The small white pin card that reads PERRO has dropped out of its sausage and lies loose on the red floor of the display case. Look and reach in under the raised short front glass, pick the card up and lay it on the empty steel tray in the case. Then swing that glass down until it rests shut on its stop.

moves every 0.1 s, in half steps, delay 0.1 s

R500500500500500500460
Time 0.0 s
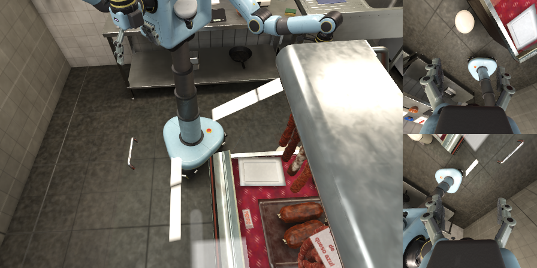C555 R447616404501600500433501426104e375563439 L617696471500600500433500426104e560665521

R506508499500496496460
R519522494501492490460
R533538490502488482460
R544548487503484478464
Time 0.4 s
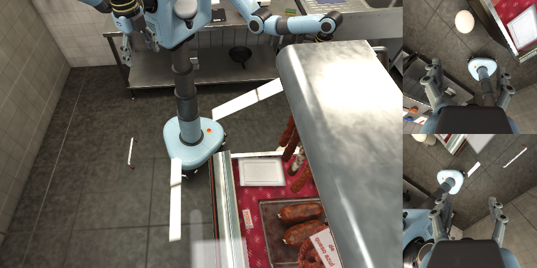C555 R449619404506600501436504423070e374565437 L617696471500600500433500426104e560665521

R550552490503482474500
R555552497503482472500
R558550501504482470500
R560544503504482468500 L500498502
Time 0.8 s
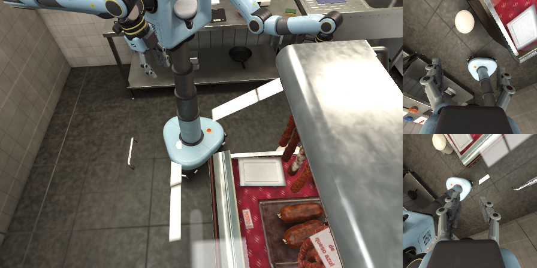C555 R461631402524597506449518416042e372578426 L617696471500600500433500426104e560665521

R560540507504484468500
R561536512504486468500
R554524517506488470500
R544504522509490473500
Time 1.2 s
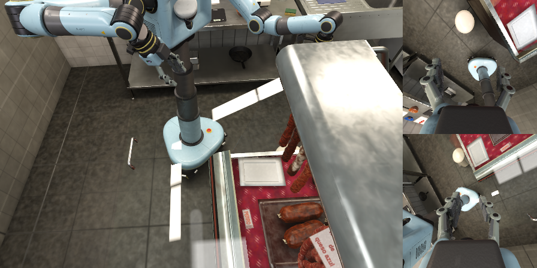C555 R473639403545589513465531412041e371594418 L617696471500600500433500426104e560665521

R536492521511494475500
R528490518511496479500
R522492517510496483500
R520494515508494487500e503536492
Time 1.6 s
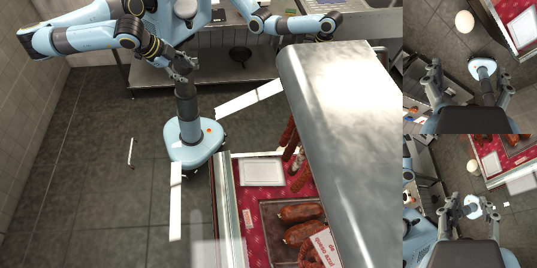C555 R481638407558579522475543413041e372610413 L617696471500600500433500426104e560665521

R517494512505496489500e507524493
R509494507e507536495
R503496504502500496500e511534491
R502500502e507516495
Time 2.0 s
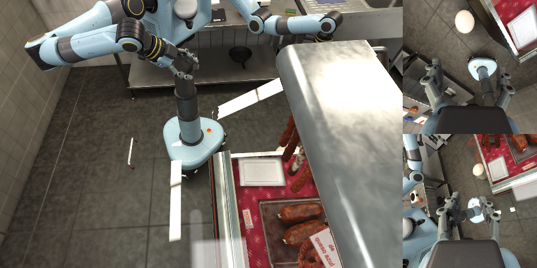C555 R483637409562574526480547414041e373618411 L617696471500600500433500426104e560665521

R504498502502498498500e500506500
R507494507503498494500e504504497
R515492512505496491500
R520490517508494487500
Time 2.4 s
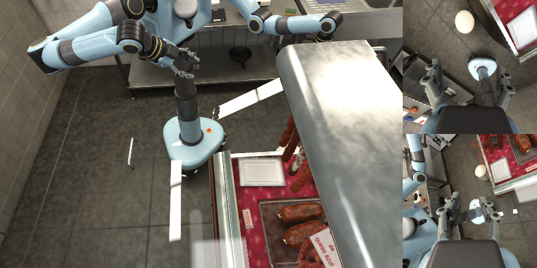C555 R485637410564571528483550415041e374621410 L617696471500600500433500426104e560665521

R526484519510494483500
R531480526511492477500
R534476532513490475500
R534474532513490475500
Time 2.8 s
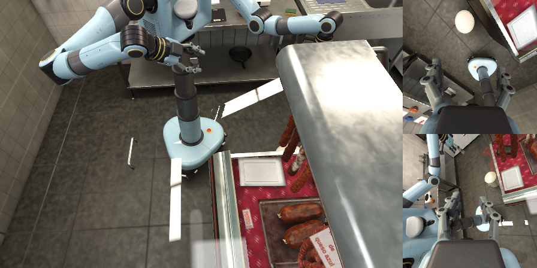C555 R491633415572559537495558418041e378630409 L617696471500600500433500426104e560665521

R536488531509492475500
R540514533506496470500
R541526539502500468500
R537524543500504468500 L498498502
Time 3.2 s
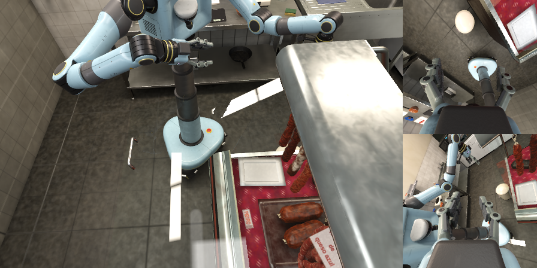C555 R499633422580541544511562422041e382642409 L617696471500600500433500426104e560665521

R532526550500506466500
R527534560500506466500
R520544569502506466500
R513550570506506467500
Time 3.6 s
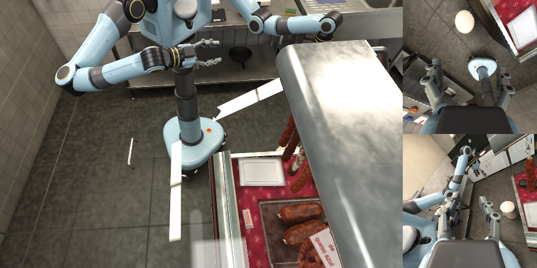C555 R506640433589519541523558422041e379649414 L617696471500600500433500426104e560665521

R510552562508510471500
R510548550507514477500
R510546533506520483500
R514550520508524487500
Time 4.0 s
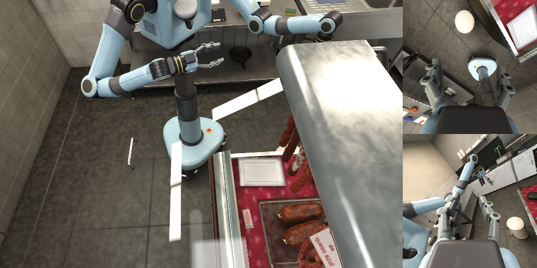C555 R509651446594497533529556423041e382680436 L617696471500600500433500426104e560665521

R518560502509528493500
R524572485510530499500
R526582473511528505500
R526588467513524512500
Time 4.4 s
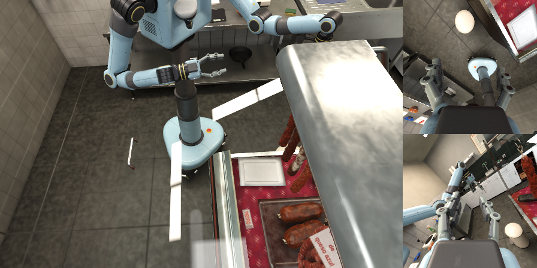C555 R514665445599491512515561422041e390698471 L617696471500600500433500426104e560665521

R518578468510518515500
R508562471506514515500
R501538478505508511500
R497514490501504506500
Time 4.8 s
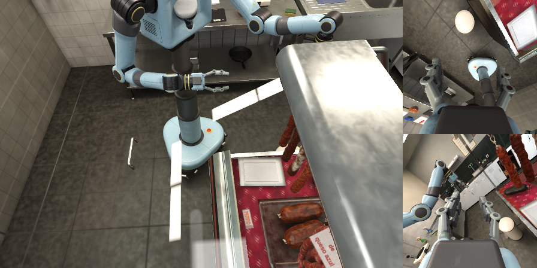C555 R517681438600500499499566425041e397701484 L617696471500600500433500426104e560665521

R498502498500502502500
hold
hold
R500500500 L500502500
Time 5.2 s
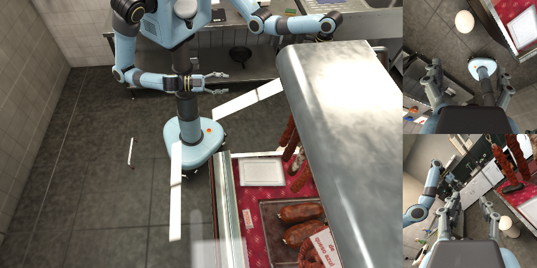C555 R517682437600501498497567425041e396701484 L617696471500600500433500426104e560665521

R500506500e500508498 L500508500e500508500
R500514500e500518498 L500514502e500518500
R500522502e500526498 L500522502e500526500
R500530502e500532500 L500530500e500532500
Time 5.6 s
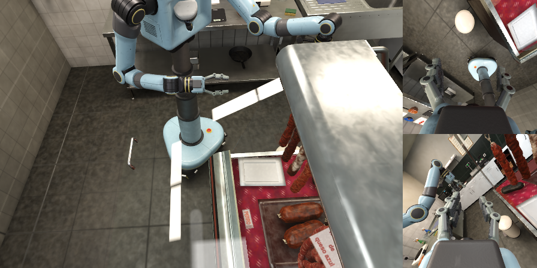C555 R517684437600501498497567425041e396702484 L617699471500600500433500426104e560667521

R500538500e500538500 L498538500e500540500
R500544500e500540500 L498544500e500544500
R500550500e498540502 L500550500e498546500
R498550500e498540502 L500550500e500546500
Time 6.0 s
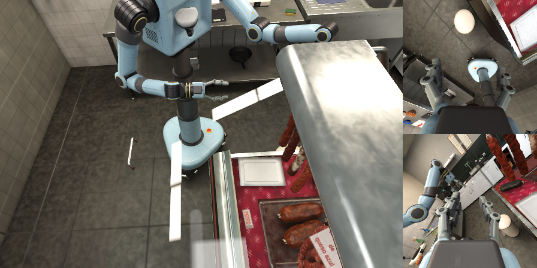C555 R517693437600501498497567425041e396710484 L617708471500600500433500426104e560675521

R500544500e498542500 L500544500e500544500
R500542502e500542500 L500542500e500544500
R500542502e500542500 L500542500e500544500
R500542500e498542498 L500542502e500546500
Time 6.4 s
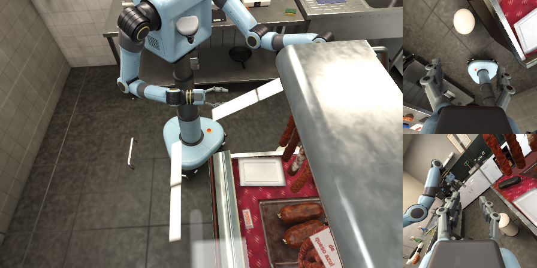C555 R517704437600501498497567425041e396719484 L617718471500600500433500426104e560685521

R500542500e498542498 L500542500e500544500
R500540500e498540498 L500542500e500544498
R500540502e498540500 L498546500e500544498
R500540502e498540498 L498546502e500544500
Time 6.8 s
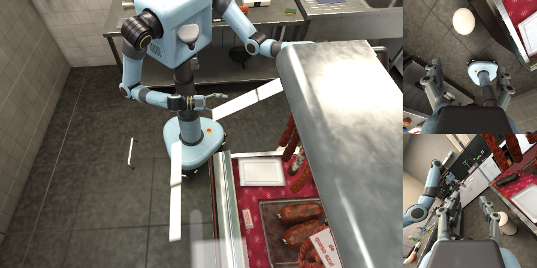C555 R517713437600501498497567425041e396728484 L617728471500600500433500426104e560695521

R498538500e498540498 L498546502502500502500e502542498
R498540500e498540498 L500548502e502542498
R500542500e500540498 L500550500e502544498
R500540502e500540498 L500548500e500546498
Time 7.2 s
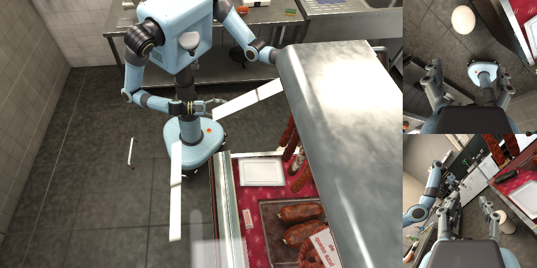C555 R517722437600501498497567425041e396737484 L617738471499600501433500426104e560705521

R500540502e500540498 L498550502502500502500e500546498
R500540500e500540498 L498552502e502546498
R500542500e500540498 L498554502502500502500e500546498
R500540500e498540498 L500550502e500546498
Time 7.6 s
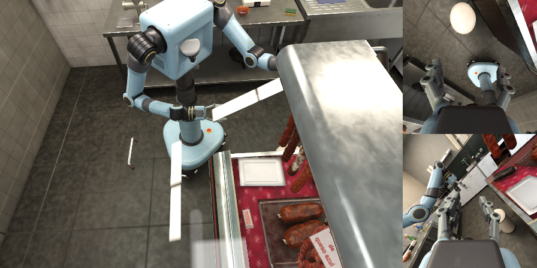C555 R517731437600501498497567425041e396746484 L617750471498600502433500426104e560715521

R500540500e498540498 L498552502502500502500e500548498
R500540500e498540498 L498552502e500548498
R500542500e498540498 L498554500502500502500e500548498
R500542502e498540498 L498558502e500548498
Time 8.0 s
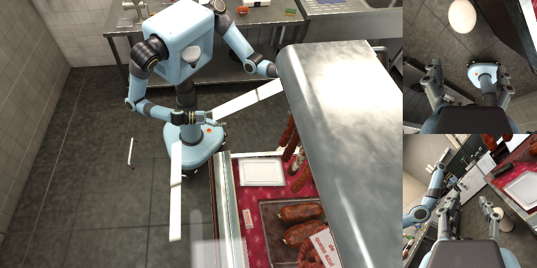C555 R517740437600501498497567426041e396755484 L616761472497600503433500426104e561725520

R500540502e498538498 L498556502502500502500e500548500
R500540500e498538498 L498554502502500502500e502548498
R498538500e499538496 L500554502502500502500e502548498
R498540500e496538498 L498558502502500502500e500550498
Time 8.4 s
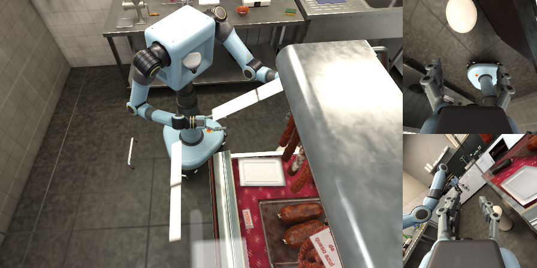C555 R517749437600501498497567426041e395763484 L616774472495600504433500426104e561736520

R500542500e498538498 L498558502502500502500e500550498
R500540500e500538498 L498556504502500502500e500550498
R500534500e499538496 L498550504502500502500e502548498
R500526502e499538492 L498540502502500502500e502546496
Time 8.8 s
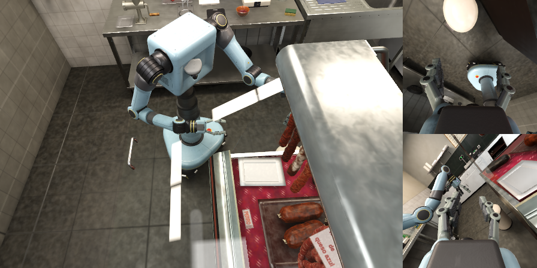C555 R517758437600501498497567426041e395771483 L616786472493600506433500426104e561747520

R500518502e499528494 L498530502e502534496
R500510500e499514496 L498518500502500500500e500518498
hold
hold
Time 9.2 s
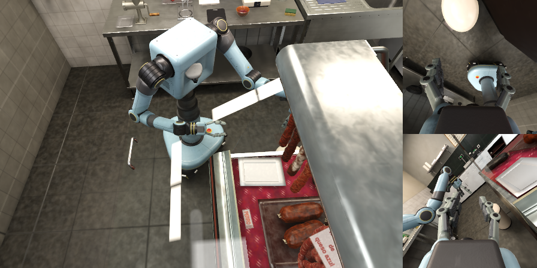C555 R517761437600501498498567425041e395777482 L615792472492599507433500426104e561754520

hold
hold
R501506478499500506500
R500512450501502512500
R499516423500504516500 L500500500
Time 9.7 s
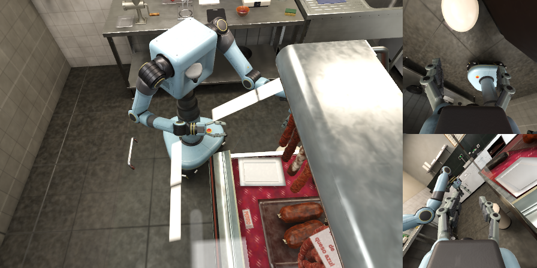C555 R517762436600503498496566425041e394777479 L615792472492599507433500426104e561754519

R499516409500504520500
R500516399499506524500
R503516394501510524500
R511512393503514525500
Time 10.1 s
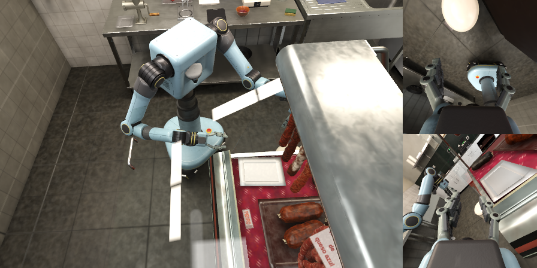C555 R517765417598518496485565425041e390772452 L615792472492599507433500426104e561754520

R517512393503518527500
R523512394505520527500
R529512397505522527500
R533510399507524527500
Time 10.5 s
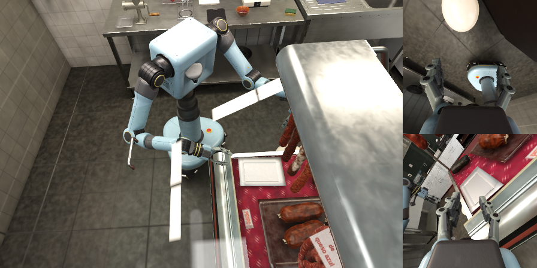C555 R521768394592536486465562430041e399770436 L615792472493599507433500426104e561754520

R534508401509524527500
R536506406509524527500
R537504412508524529500
R536502420510524530500
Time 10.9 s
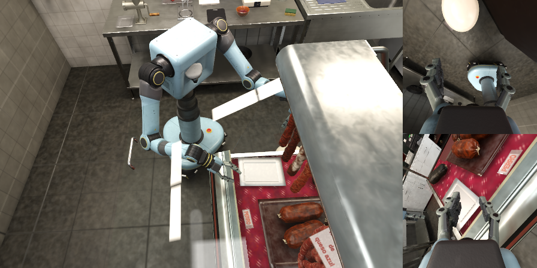C555 R528770372580555474442557441041e423772429 L615792472493599507433500426104e561754520

R533502428510524530500
R530504435510524530500
R528504439510522530500
R525504445510522530500
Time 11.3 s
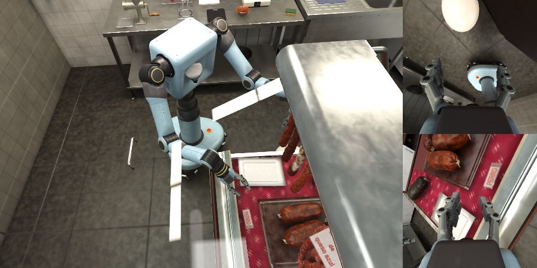C555 R535770355561572467422546457041e448766422 L615792472493599507433500426104e561754520

R522506452510522530500
R519510460510520531500
R516512466510520531500
R513516473508518529500
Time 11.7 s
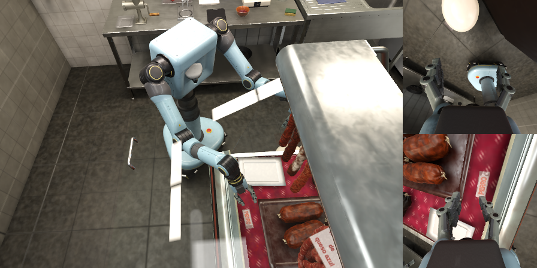C555 R539772343538586466408530473041e468753417 L615792472493599507433500426104e561754520

R508520483507516527500
R503522490505514523500
R500518498504510517500
R500510502
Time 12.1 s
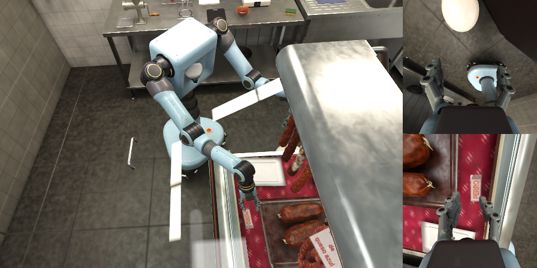C555 R541777338516594469402513487041e480739415 L615792472492599507433500426104e561754520

R500502502500502504500
hold
R502498502500500500500
hold
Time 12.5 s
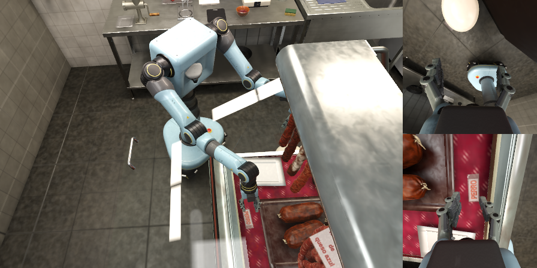C555 R541778338511594469401508490041e482736415 L615792472492599507433500426104e561754520

hold
R499524496
R497548490502498500500
R494556487
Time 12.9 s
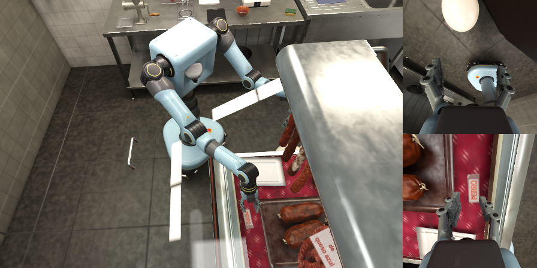C555 R541782338511594469401509490041e482736415 L615792472492599507433500426104e561754520

R495546489
R497528494
hold
hold
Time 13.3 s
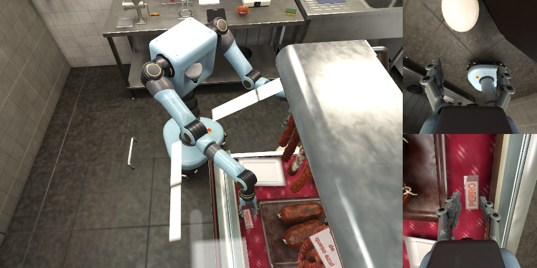C555 R540790336511595470401509489042e482734414 L615792472492599507433500426104e561754520

hold
R500514502
R498528502
R498528502
R500518500
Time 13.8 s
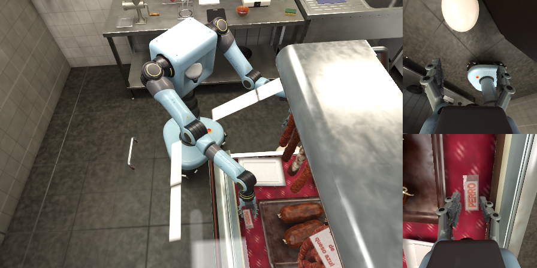C555 R540793336511595470401509489041e482734414 L615792472492599507433500426104e561754520

R500510502
hold
R500504502
hold
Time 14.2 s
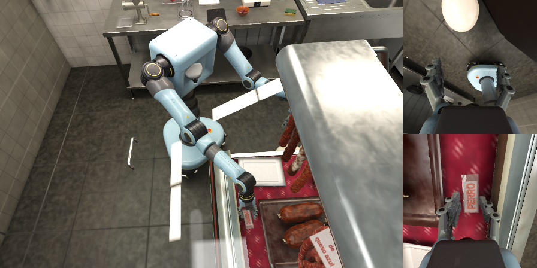C555 R540795336511595470401509489042e482734414 L615792472492599507433500426104e561754520

R500504502500500498497
hold
R500506502
hold
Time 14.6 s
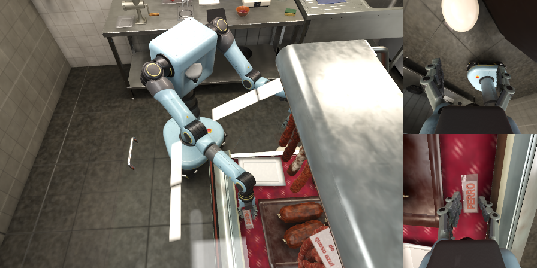C555 R540795336512594469401509489039e481735414 L615792472492599507433500426104e561754519

hold
R502506502502498500490
hold
R498506504
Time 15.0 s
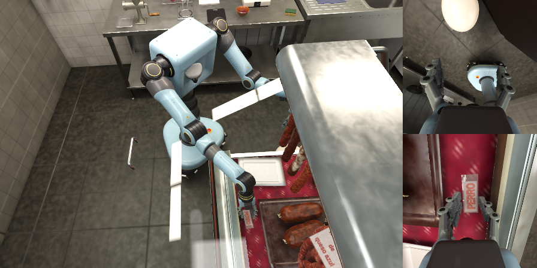C555 R540795336512595470401509489034e482734414 L615792473492599507433500426104e561754520

hold
R495506505500500500500
hold
R495504505
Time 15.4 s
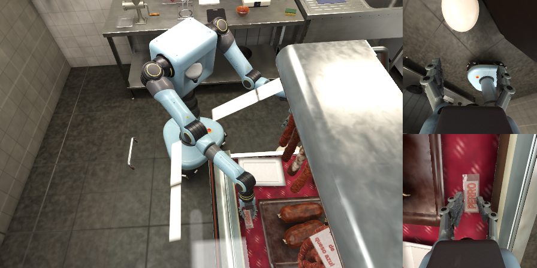C555 R540795336513594470401510489030e481735414 L615792472492599507433500426104e561754520

R498500504
R498496504
R498490502
R498484500
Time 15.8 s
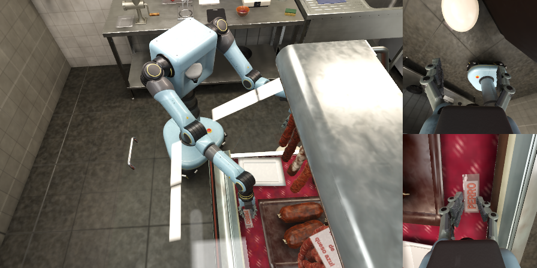C555 R540795337512595470401509489029e481737414 L615792472492599507433500426104e561754519

R498482500
hold
R500496500
hold
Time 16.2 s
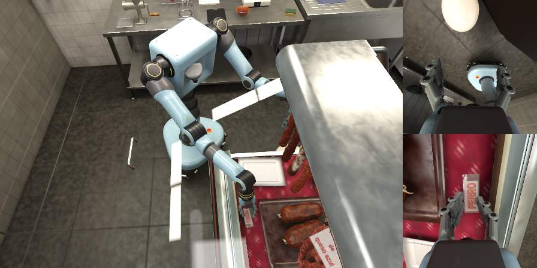C555 R540792337512595470401509488029e481737414 L615792472492599507433500426104e561754520

hold
R501484506500498500500
R504470515500492500500
R506472529500482500500
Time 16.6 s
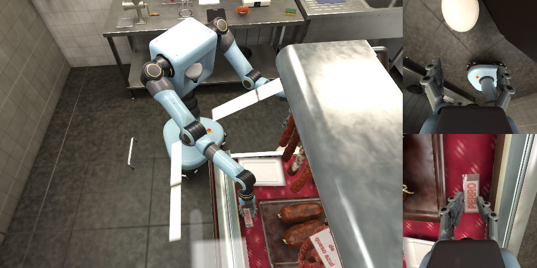C555 R540791337512595470401509488029e481737415 L615792472492599507433500426104e561754520

R511480542500472500500
R512488552502468500500
R513490554502466500500
R513494554502466500500
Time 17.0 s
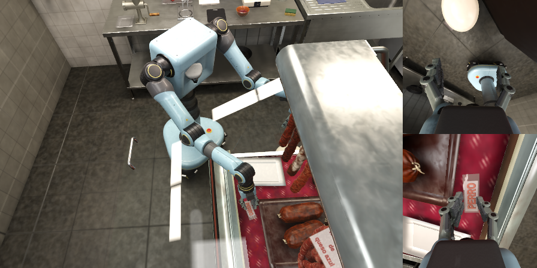C555 R542786345518595473405509470029e478745419 L615792472492599507433500426104e561754520

R514496552502466500500
R513498554502466500500
R515498554500464500500
R515498554500464500500
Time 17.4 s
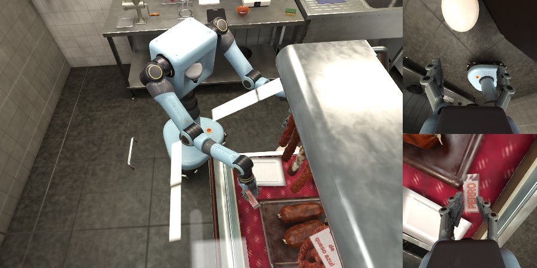C555 R545785357524595479416509447029e477752424 L615792472492599507433500426104e561754519

R512500552502466500500
R514500552502466500500
R513500554502466500500
R513500554500466500500
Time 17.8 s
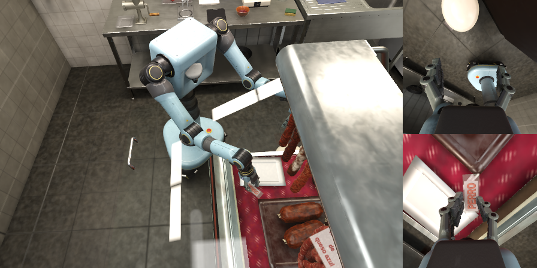C555 R548785368529595486433509426029e477757429 L615792472492599507433500426104e561754519

R511504554502466500500
R512504552502466500500
R512506552500466500500
R513508554500466500500
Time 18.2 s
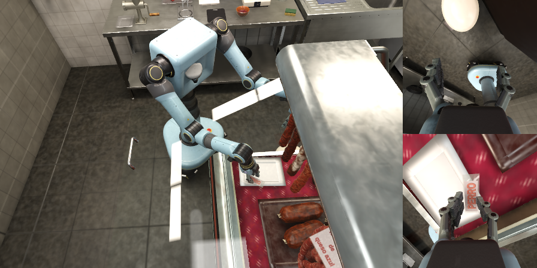C555 R551786380531595494454510412029e478760434 L615792472492599507433500426104e561754520

R514508552502466500500
R512516550502468500500
R509524541500474500500
R505530525500486500500
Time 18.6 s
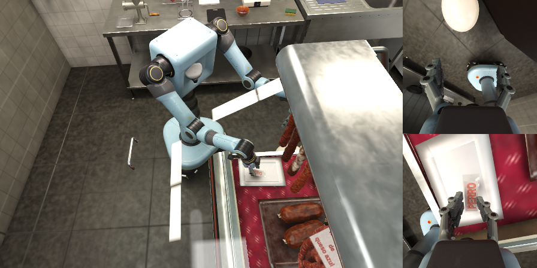C555 R554788391532595502478510403029e479762439 L615792472492599507433500426104e561754520

R501530508
R498518500
R498504500
hold
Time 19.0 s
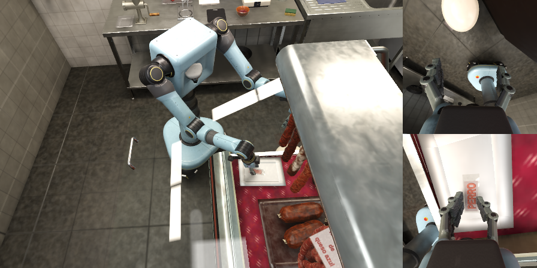C555 R555794394532595504484510402029e479764442 L615792472492599507433500426104e561754520

R500498500500498500500
hold
R500498500500500500500
hold
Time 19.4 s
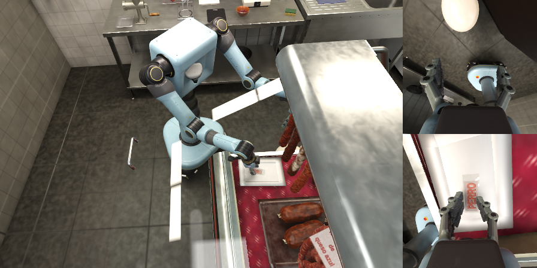C555 R555794394532595505485510402029e479764441 L615792472492599507433500426104e561754520

R500502500
R500504500
hold
hold
R498502502500500500513
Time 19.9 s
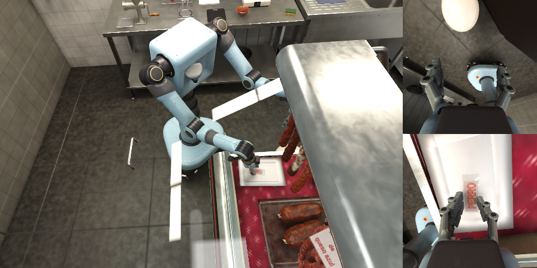C555 R555795394532595504485510402029e479764441 L615792472492599507433500426104e561754520

hold
hold
hold
R496488498504500499500
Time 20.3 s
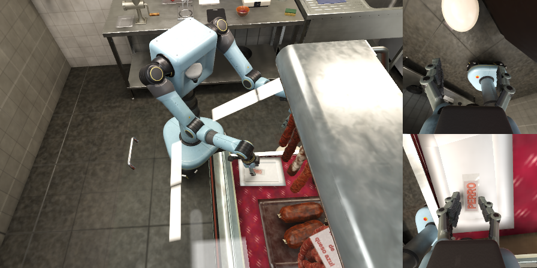C555 R555795394532595504485510402042e478764442 L615792472492599507433500426104e561754520

R493466493511502493500
R484444484516502488500
R469430474520504486500
R450430464522504487500
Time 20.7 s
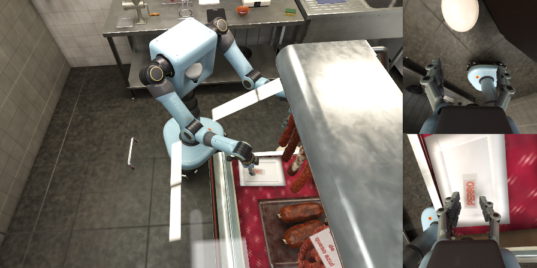C555 R553788392536593510484517403043e476763437 L615792472492599507433500426104e561754519

R435436454522504487500
R424448450522504489500
R415460451521504491500
R409474452521504491500
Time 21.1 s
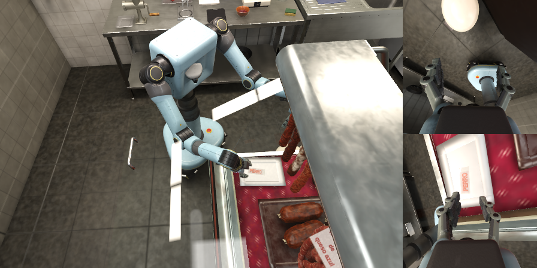C555 R540775383545586523483533407043e463760422 L615792472492599507433500426104e561754520

R405488454521506493500
R402500458521508495500
R402510462521508495500
R401518466521508495500
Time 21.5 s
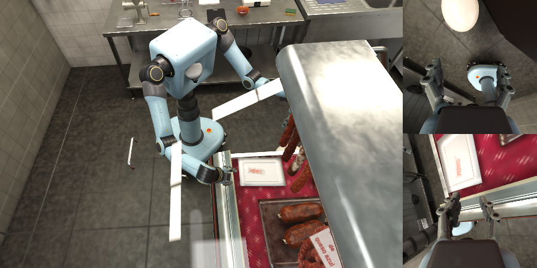C555 R519771373551579533481548414043e443757411 L615792472492599507433500426104e561754520

R403524470521510495500
R402528474521510497500
R402530476521510497500
R402530478519512496500
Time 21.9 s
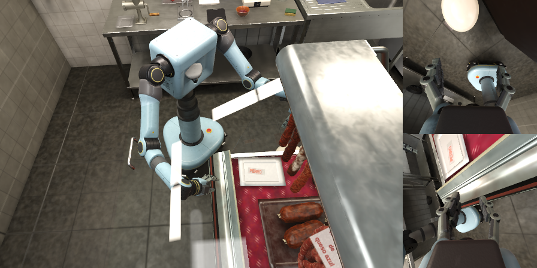C555 R498776366557571541478562424043e422753407 L615792472492599507433500426104e561754520

R400532481519514496500
R399532483519514496500
R401530486517514496500
R401528490517516496500
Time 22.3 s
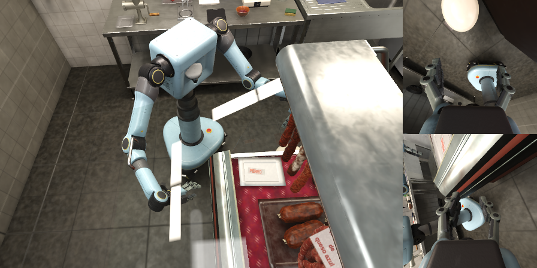C555 R476783362564563545473573437043e405748408 L615792472492599507433500426104e561754520

R400528492517518496500
R408524493513516496500
R424520495510514497500
R450512498508510499500
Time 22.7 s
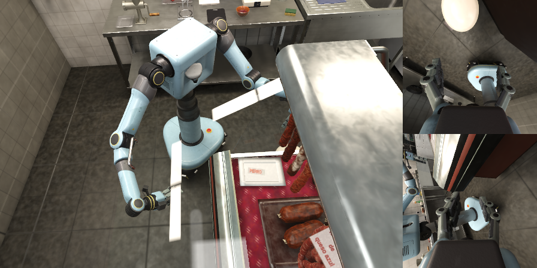C555 R455789359572555543469580449043e393743410 L615792472492599507433500426104e561754520

R478506501
hold
hold
hold
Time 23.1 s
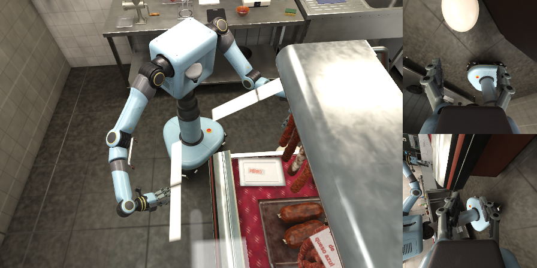C555 R449790359574553541467582454043e390741411 L615792472492599507433500426104e561754520

hold
R500498500
R500492500 L500494500
R500484500e500488500 L500484500e500484502
R500474500e504478500 L500472500e500470502
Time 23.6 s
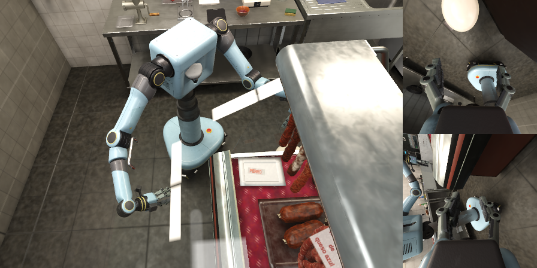C555 R449790359574553542467582454043e390741411 L615792472492599507433500426104e561754519

R500466502e506470503 L500464500e498458502
R500460502e504464502 L500460502e498454504
R500452500e500458502 L500452502498500500500e498450502
R500446502e498456502 L500446502e500450502
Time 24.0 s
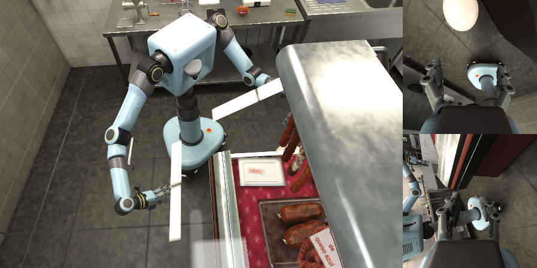C555 R449783359574553542467582454043e391735411 L615784472492599507433500426104e561746520

R500452502e500458502 L500452500e498450500
R500460500e504462502 L500460500e498450500
R500460500e506464501 L500462500e498452500
R500458500e504462500 L500458500e498452500
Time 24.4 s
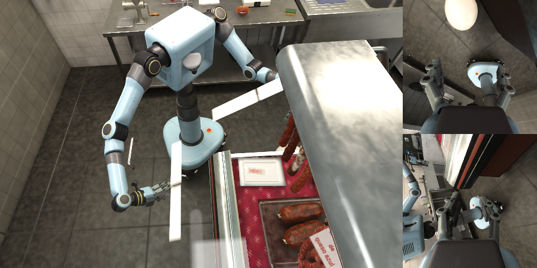C555 R449772359574553541467582454043e391726412 L615774472493600506433500426104e561735520

R500460502e504462500 L500458502e498454500
R500458502e504462502 L500458500e498454500
R500460500e504462500 L500460500e498454500
R500462500e504462500 L498462500e498454500
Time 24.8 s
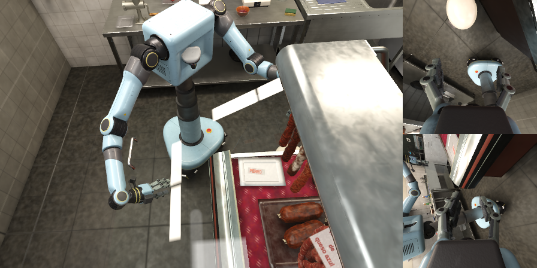C555 R449763359574553542467582454043e392717412 L616765472493600506433500426104e561724520

R500460500e504460500 L498460502e498454500
R500456502e502458500 L500456502e498452500
R500454502e502458500 L500454502e500450500
R500456502e502458500 L500456500e500450500
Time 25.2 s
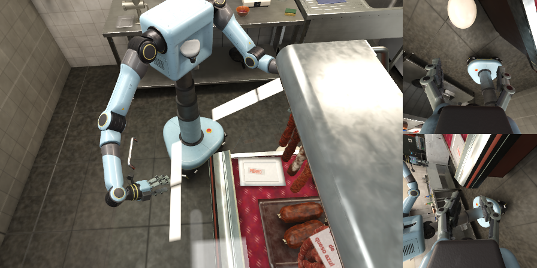C555 R449754359574553542467582454043e393709412 L615756472493600506433500426104e561714520

R500458500e504458500 L500458500e498452500
R500458500e504460500 L500458500e498452500
R498458500e504460500 L500460502e498454500
R498458500e502460500 L500460502e498454500
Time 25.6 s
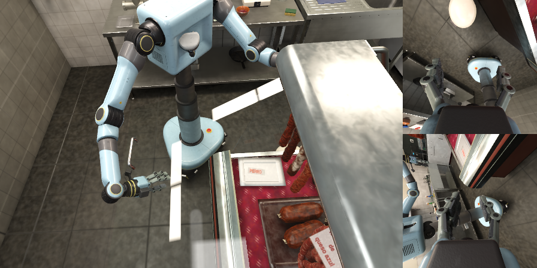C555 R449745359574553542467582454043e393700412 L615747472493600506433500425104e561703520

R500458502e502460500 L500460502e500454500
R500458502e502458500 L500458500e500452500
R500456502e502458500 L498456500e500452498
R500458500e504458500 L498458500502500500500e498454498
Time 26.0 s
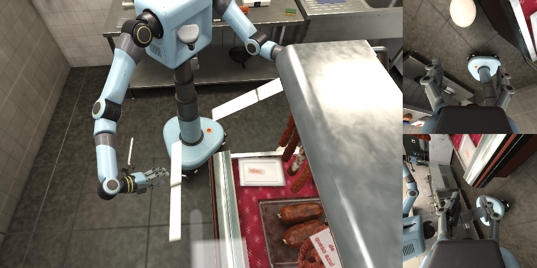C555 R449736359574553542467582454043e394691412 L615738472492600506433500425104e560693521

R500466500e506462499 L500466502e500456500
R500474500e510468499 L500474502e500462502
R500482502e506478501 L500482502e500476502
hold
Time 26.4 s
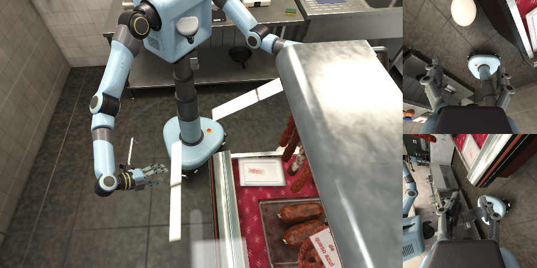C555 R449729359574553542467582454043e395682412 L615730472492599507433500425104e560684521

L500498500
hold
hold
R500498500
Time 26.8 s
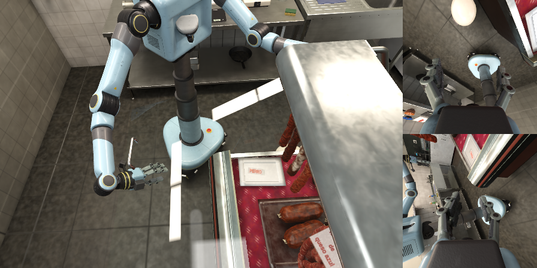C555 R449728359574553542467582454043e395681412 L615730472492599507433500425104e560683521

R496496500500500500491
R479486493502504502500
R457474487504508502500
R438460480506510503500
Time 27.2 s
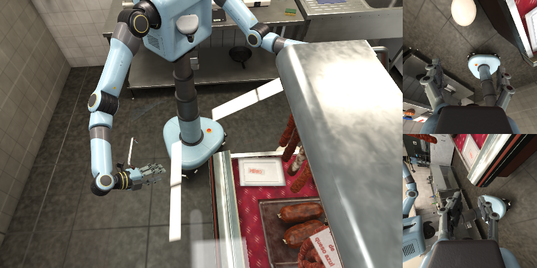C555 R446726358574553541465582455034e394680412 L615730472492599507433500425104e560683521

R424450476507514505500
R418442476509516505500
R416440477507516505500
R416438479507516505500
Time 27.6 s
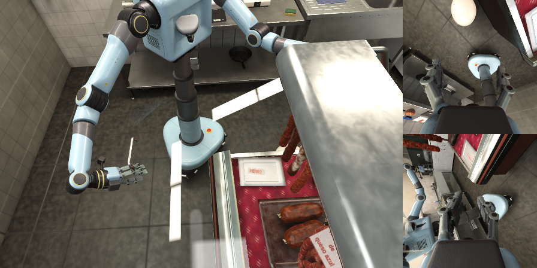C555 R429715353577553536459584464034e387672411 L615730472492599507433500425104e560683521

R420436480507518505500
R428428481507518505500
R438420480509518505500
R462408483509516505500
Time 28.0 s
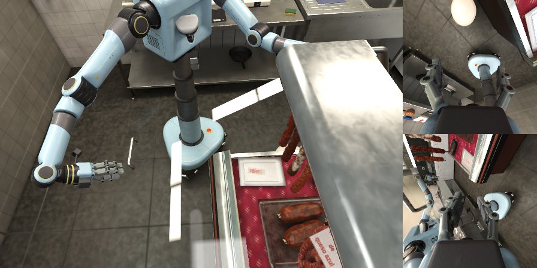C555 R412700348579555528451584475034e380660410 L615730472492599507433500425104e560683521

R488402486512514503500
R515400496514508500500
R538404503517502496500
R557418513519498496500
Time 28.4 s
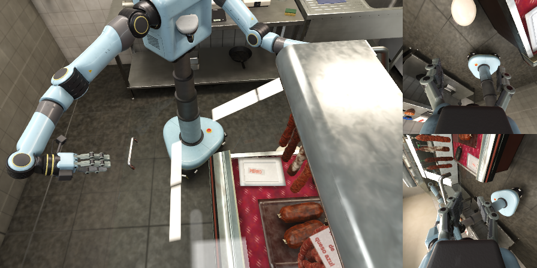C555 R411679346580553526448585487034e377649410 L615730472492599507433500425104e560683521

R568436523519494496500
R563464526518492498500
R554488523516492498500
R533498514
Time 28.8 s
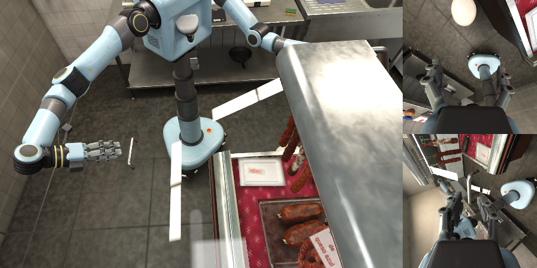C555 R424668350579548537449586496034e378649408 L615730472492599507433500426104e560683520

R511500505502498498500
hold
hold
R507510507499502512500
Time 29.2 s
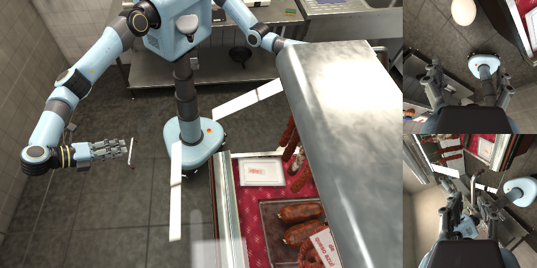C555 R427668351579547539450587498034e380651408 L615730472492599507433500425104e560683520

R517520512497502526500
R520522519496502530500
R518518514497502522500
R511510507499500512500
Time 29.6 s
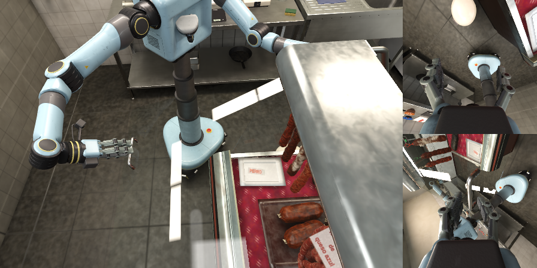C555 R430672354571560537436577497034e375643410 L615730472492599507433500426104e560683521

hold
hold
hold
hold
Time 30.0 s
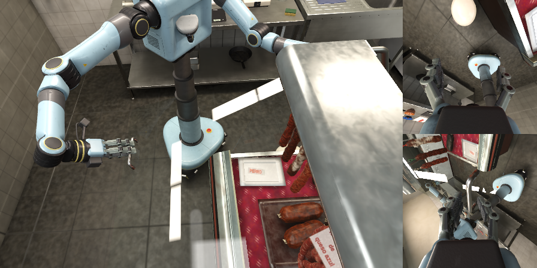C555 R431673354569562537434575497034e374639411 L615730472492599507433500425104e560683521

hold
R503506506501498506500e504524499 Le498500500
R509510509502498514500
R513510508502498514500
R509508507502498512500
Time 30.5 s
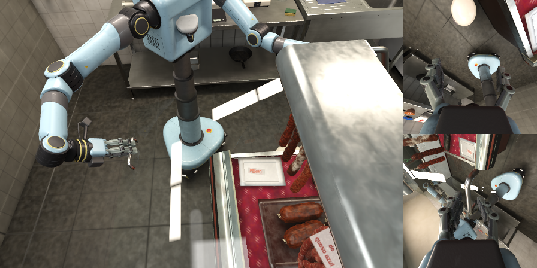C555 R432674355565565538430572497034e375644410 L615730472492599507433500425104e560683521

R505504505
hold
hold
hold
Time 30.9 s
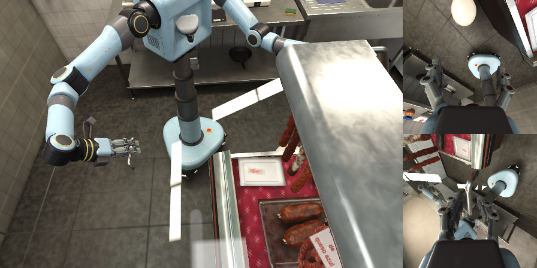C555 R433675356561568540426568497034e377648409 L615730472492599507433500425104e560683521

R500498502500500502466
hold
hold
R498500500
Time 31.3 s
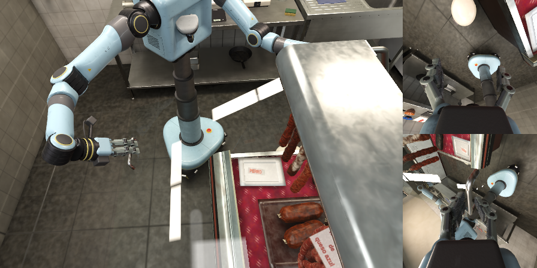C555 R433675356561569540426567497016e377648409 L615730472492599507433500425104e560683521

hold
hold
hold
R498500500
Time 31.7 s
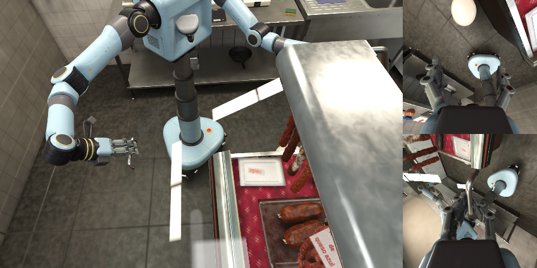C555 R433675356561569540426567498008e377648409 L615730472492599507433500425104e560683521

R500502500
R504520500498498498500
R508542501
R518568502
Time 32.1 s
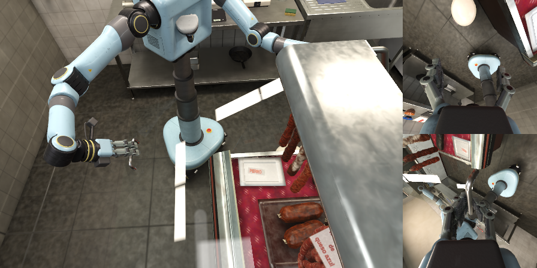C555 R434678356562568540427568498008e377649409 L615730472492599507433500425104e560682520

R524584501496498500500
R532594502497498496500
R538598503497498496500
R544600503495500495500
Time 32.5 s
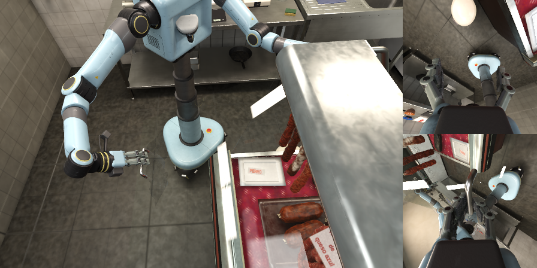C555 R440696356564566540429570499008e380659410 L615730472492599507433500425104e560683521

R548598504495500493500
R552596504495500493500
R558594503493500493500
R564594504493502493500 L500500500
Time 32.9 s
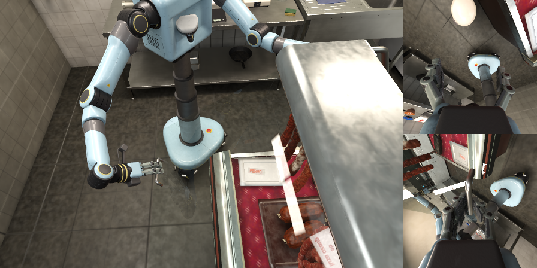C555 R450716357567562540432574499007e390674411 L615730472492599507433500426104e560683521

R568592504491504493500
R572590505491508493500
R576586503489510493500
R582584504487512492500
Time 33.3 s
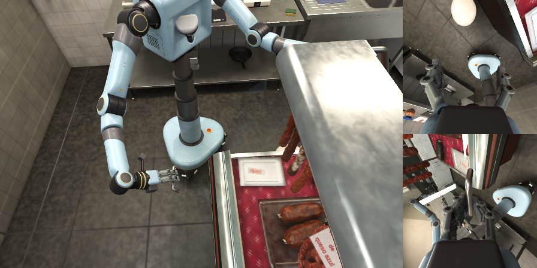C555 R463734357573559535437578499007e401685413 L615730472492599507433500425104e560683520

R586582503485514492500
R592578503483516492500
R595574502483518494500
R598570502482518496500
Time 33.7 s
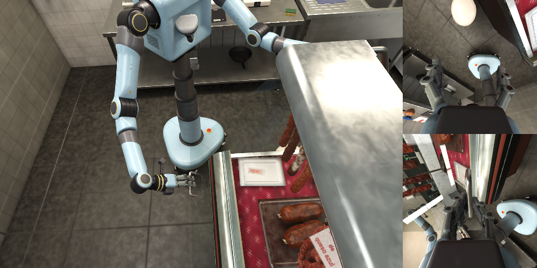C555 R479750357579557522442581499006e411694417 L615729472493599507433500425104e560683520

R605566501482520496500
R609562501480520496500
R613558500480520496500
R611552500482518498500
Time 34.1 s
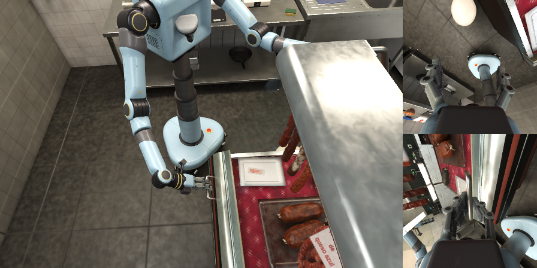C555 R498762358582557505443582499007e421701423 L615729473493599507433500425104e560683520

R605542499486516498500
R583532500490514499500
R570522501492510499500
R554512501
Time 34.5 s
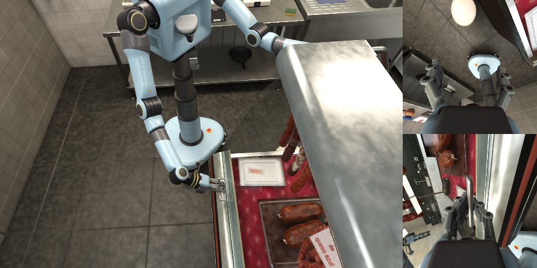C555 R513770357583555493445583499000e434704426 L615729472493599507433501426104e560683520

hold
hold
hold
R542506499491508505500
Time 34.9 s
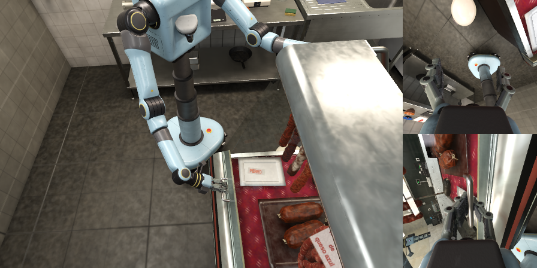C555 R515771357584554493446584499000e437703425 L615729472493599507433501425104e560683520

R550510500491510507500
R557512499489510507500
R561510499489510507500
R561510499489512507500
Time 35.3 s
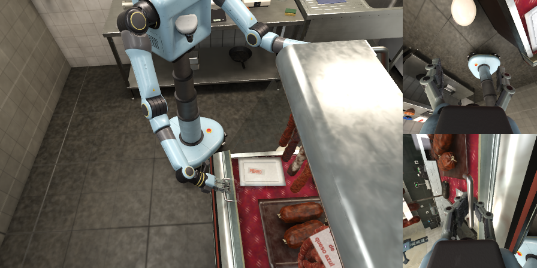C555 R519773357582556489444583498000e439703426 L615729472493599507433501425104e560683521

R559508499491510507500
R554506501491508505500
R550502500492508503500
R544500501
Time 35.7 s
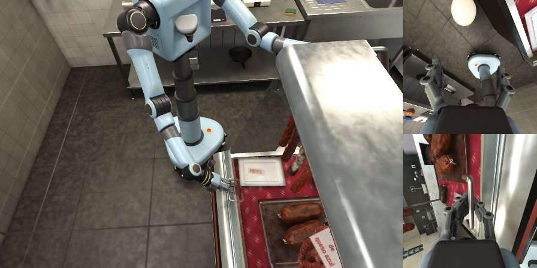C555 R523775357579558483440580498001e444703428 L615729472493599507433501425104e560683520

hold
hold
hold
R540498501
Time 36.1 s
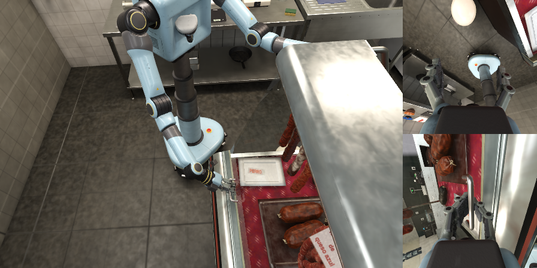C555 R524775357579558481440580498000e444704429 L615729472493599507433501425104e560682520

R544500501
R542498501496504501500
hold
R534496502498502502500
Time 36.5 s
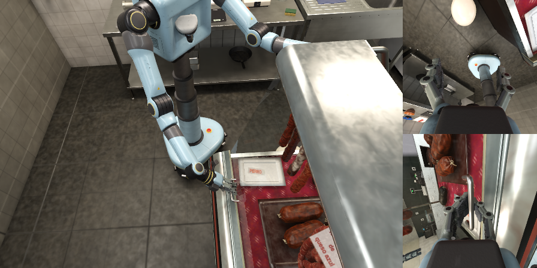C555 R526776357579558480440580498000e446703428 L615729472493599507433500425104e560683520

hold
hold
R540498501
R546498502498502502500
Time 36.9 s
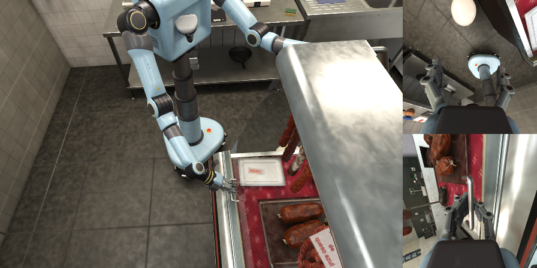C555 R526776357579558480440580498000e446703429 L615729472493599507433501425104e560682520

hold
hold
R544498501498502500500
hold
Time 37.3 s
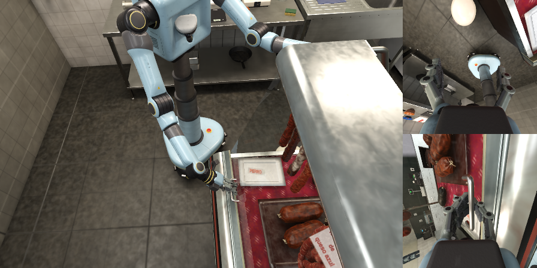C555 R526776357578559479439579497001e447703428 L614729472493599507433500426104e560682520

R544498501
hold
R540498503500500500540
R522498501500500500540
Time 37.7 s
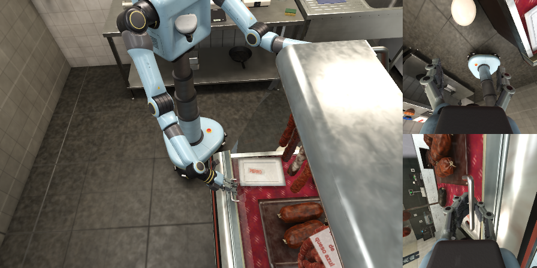C555 R526776357578559478439579497001e447703429 L614729473493599507433500425104e560682520

R502498500500500500540
R490494501500500498533 L502502500
R490490503
R488488502
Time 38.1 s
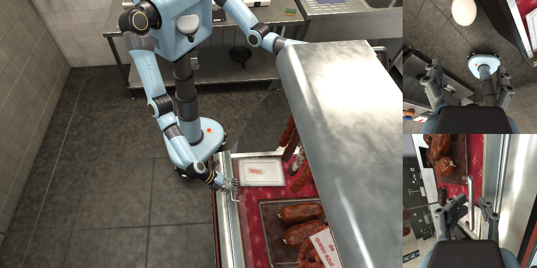C555 R526776357578559479439579497044e445705430 L616730473492599507434500425104e561683521

R486488500500502500500
hold
R498496500
hold
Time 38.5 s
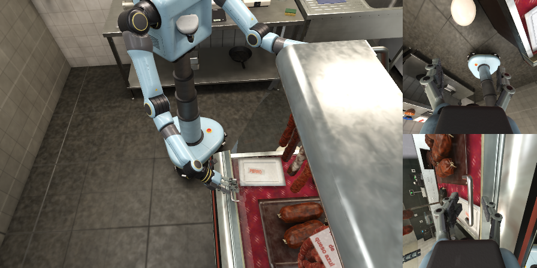C555 R523774358578559478439579498051e440707432 L615730472492599507433500426104e560683520

hold
R490488503
R471474502
R451464504
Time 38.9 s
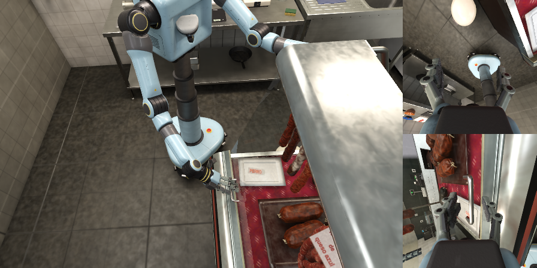C555 R522772358578559478439579497054e438707432 L616730472492599507433500425104e560683521

R439458504
R433454508
R431452506
R433454504
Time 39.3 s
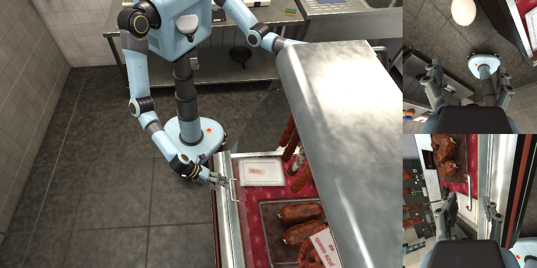C555 R508763359578559478439579497055e422710435 L615730472492599507433500425104e560683521

R437458504
R447466504
R461474503
R480484502
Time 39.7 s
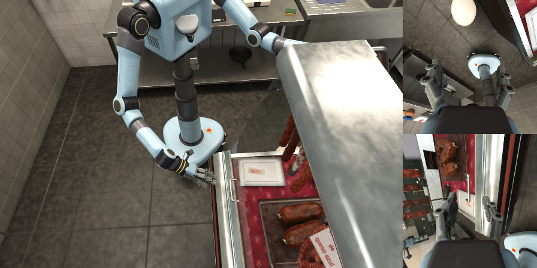C555 R496755360578559478439579497055e405708435 L615730473492599507433500425104e560683521

hold
hold
hold
hold
hold
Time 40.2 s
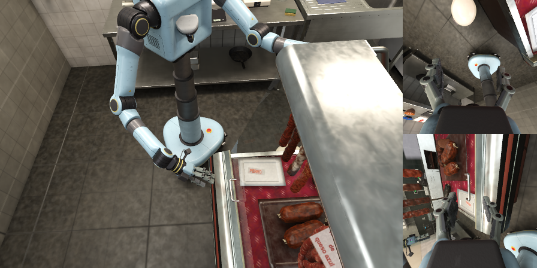C555 R494754360578559479439579497056e402706435 L615730472492599507433500425104e560683521

hold
hold
hold
hold
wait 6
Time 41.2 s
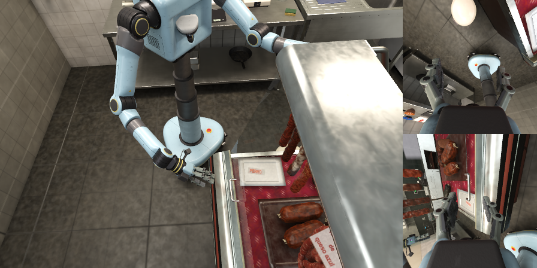C555 R494754360578559479439580497056e402706435 L615730472492599507433500425104e560683521

done
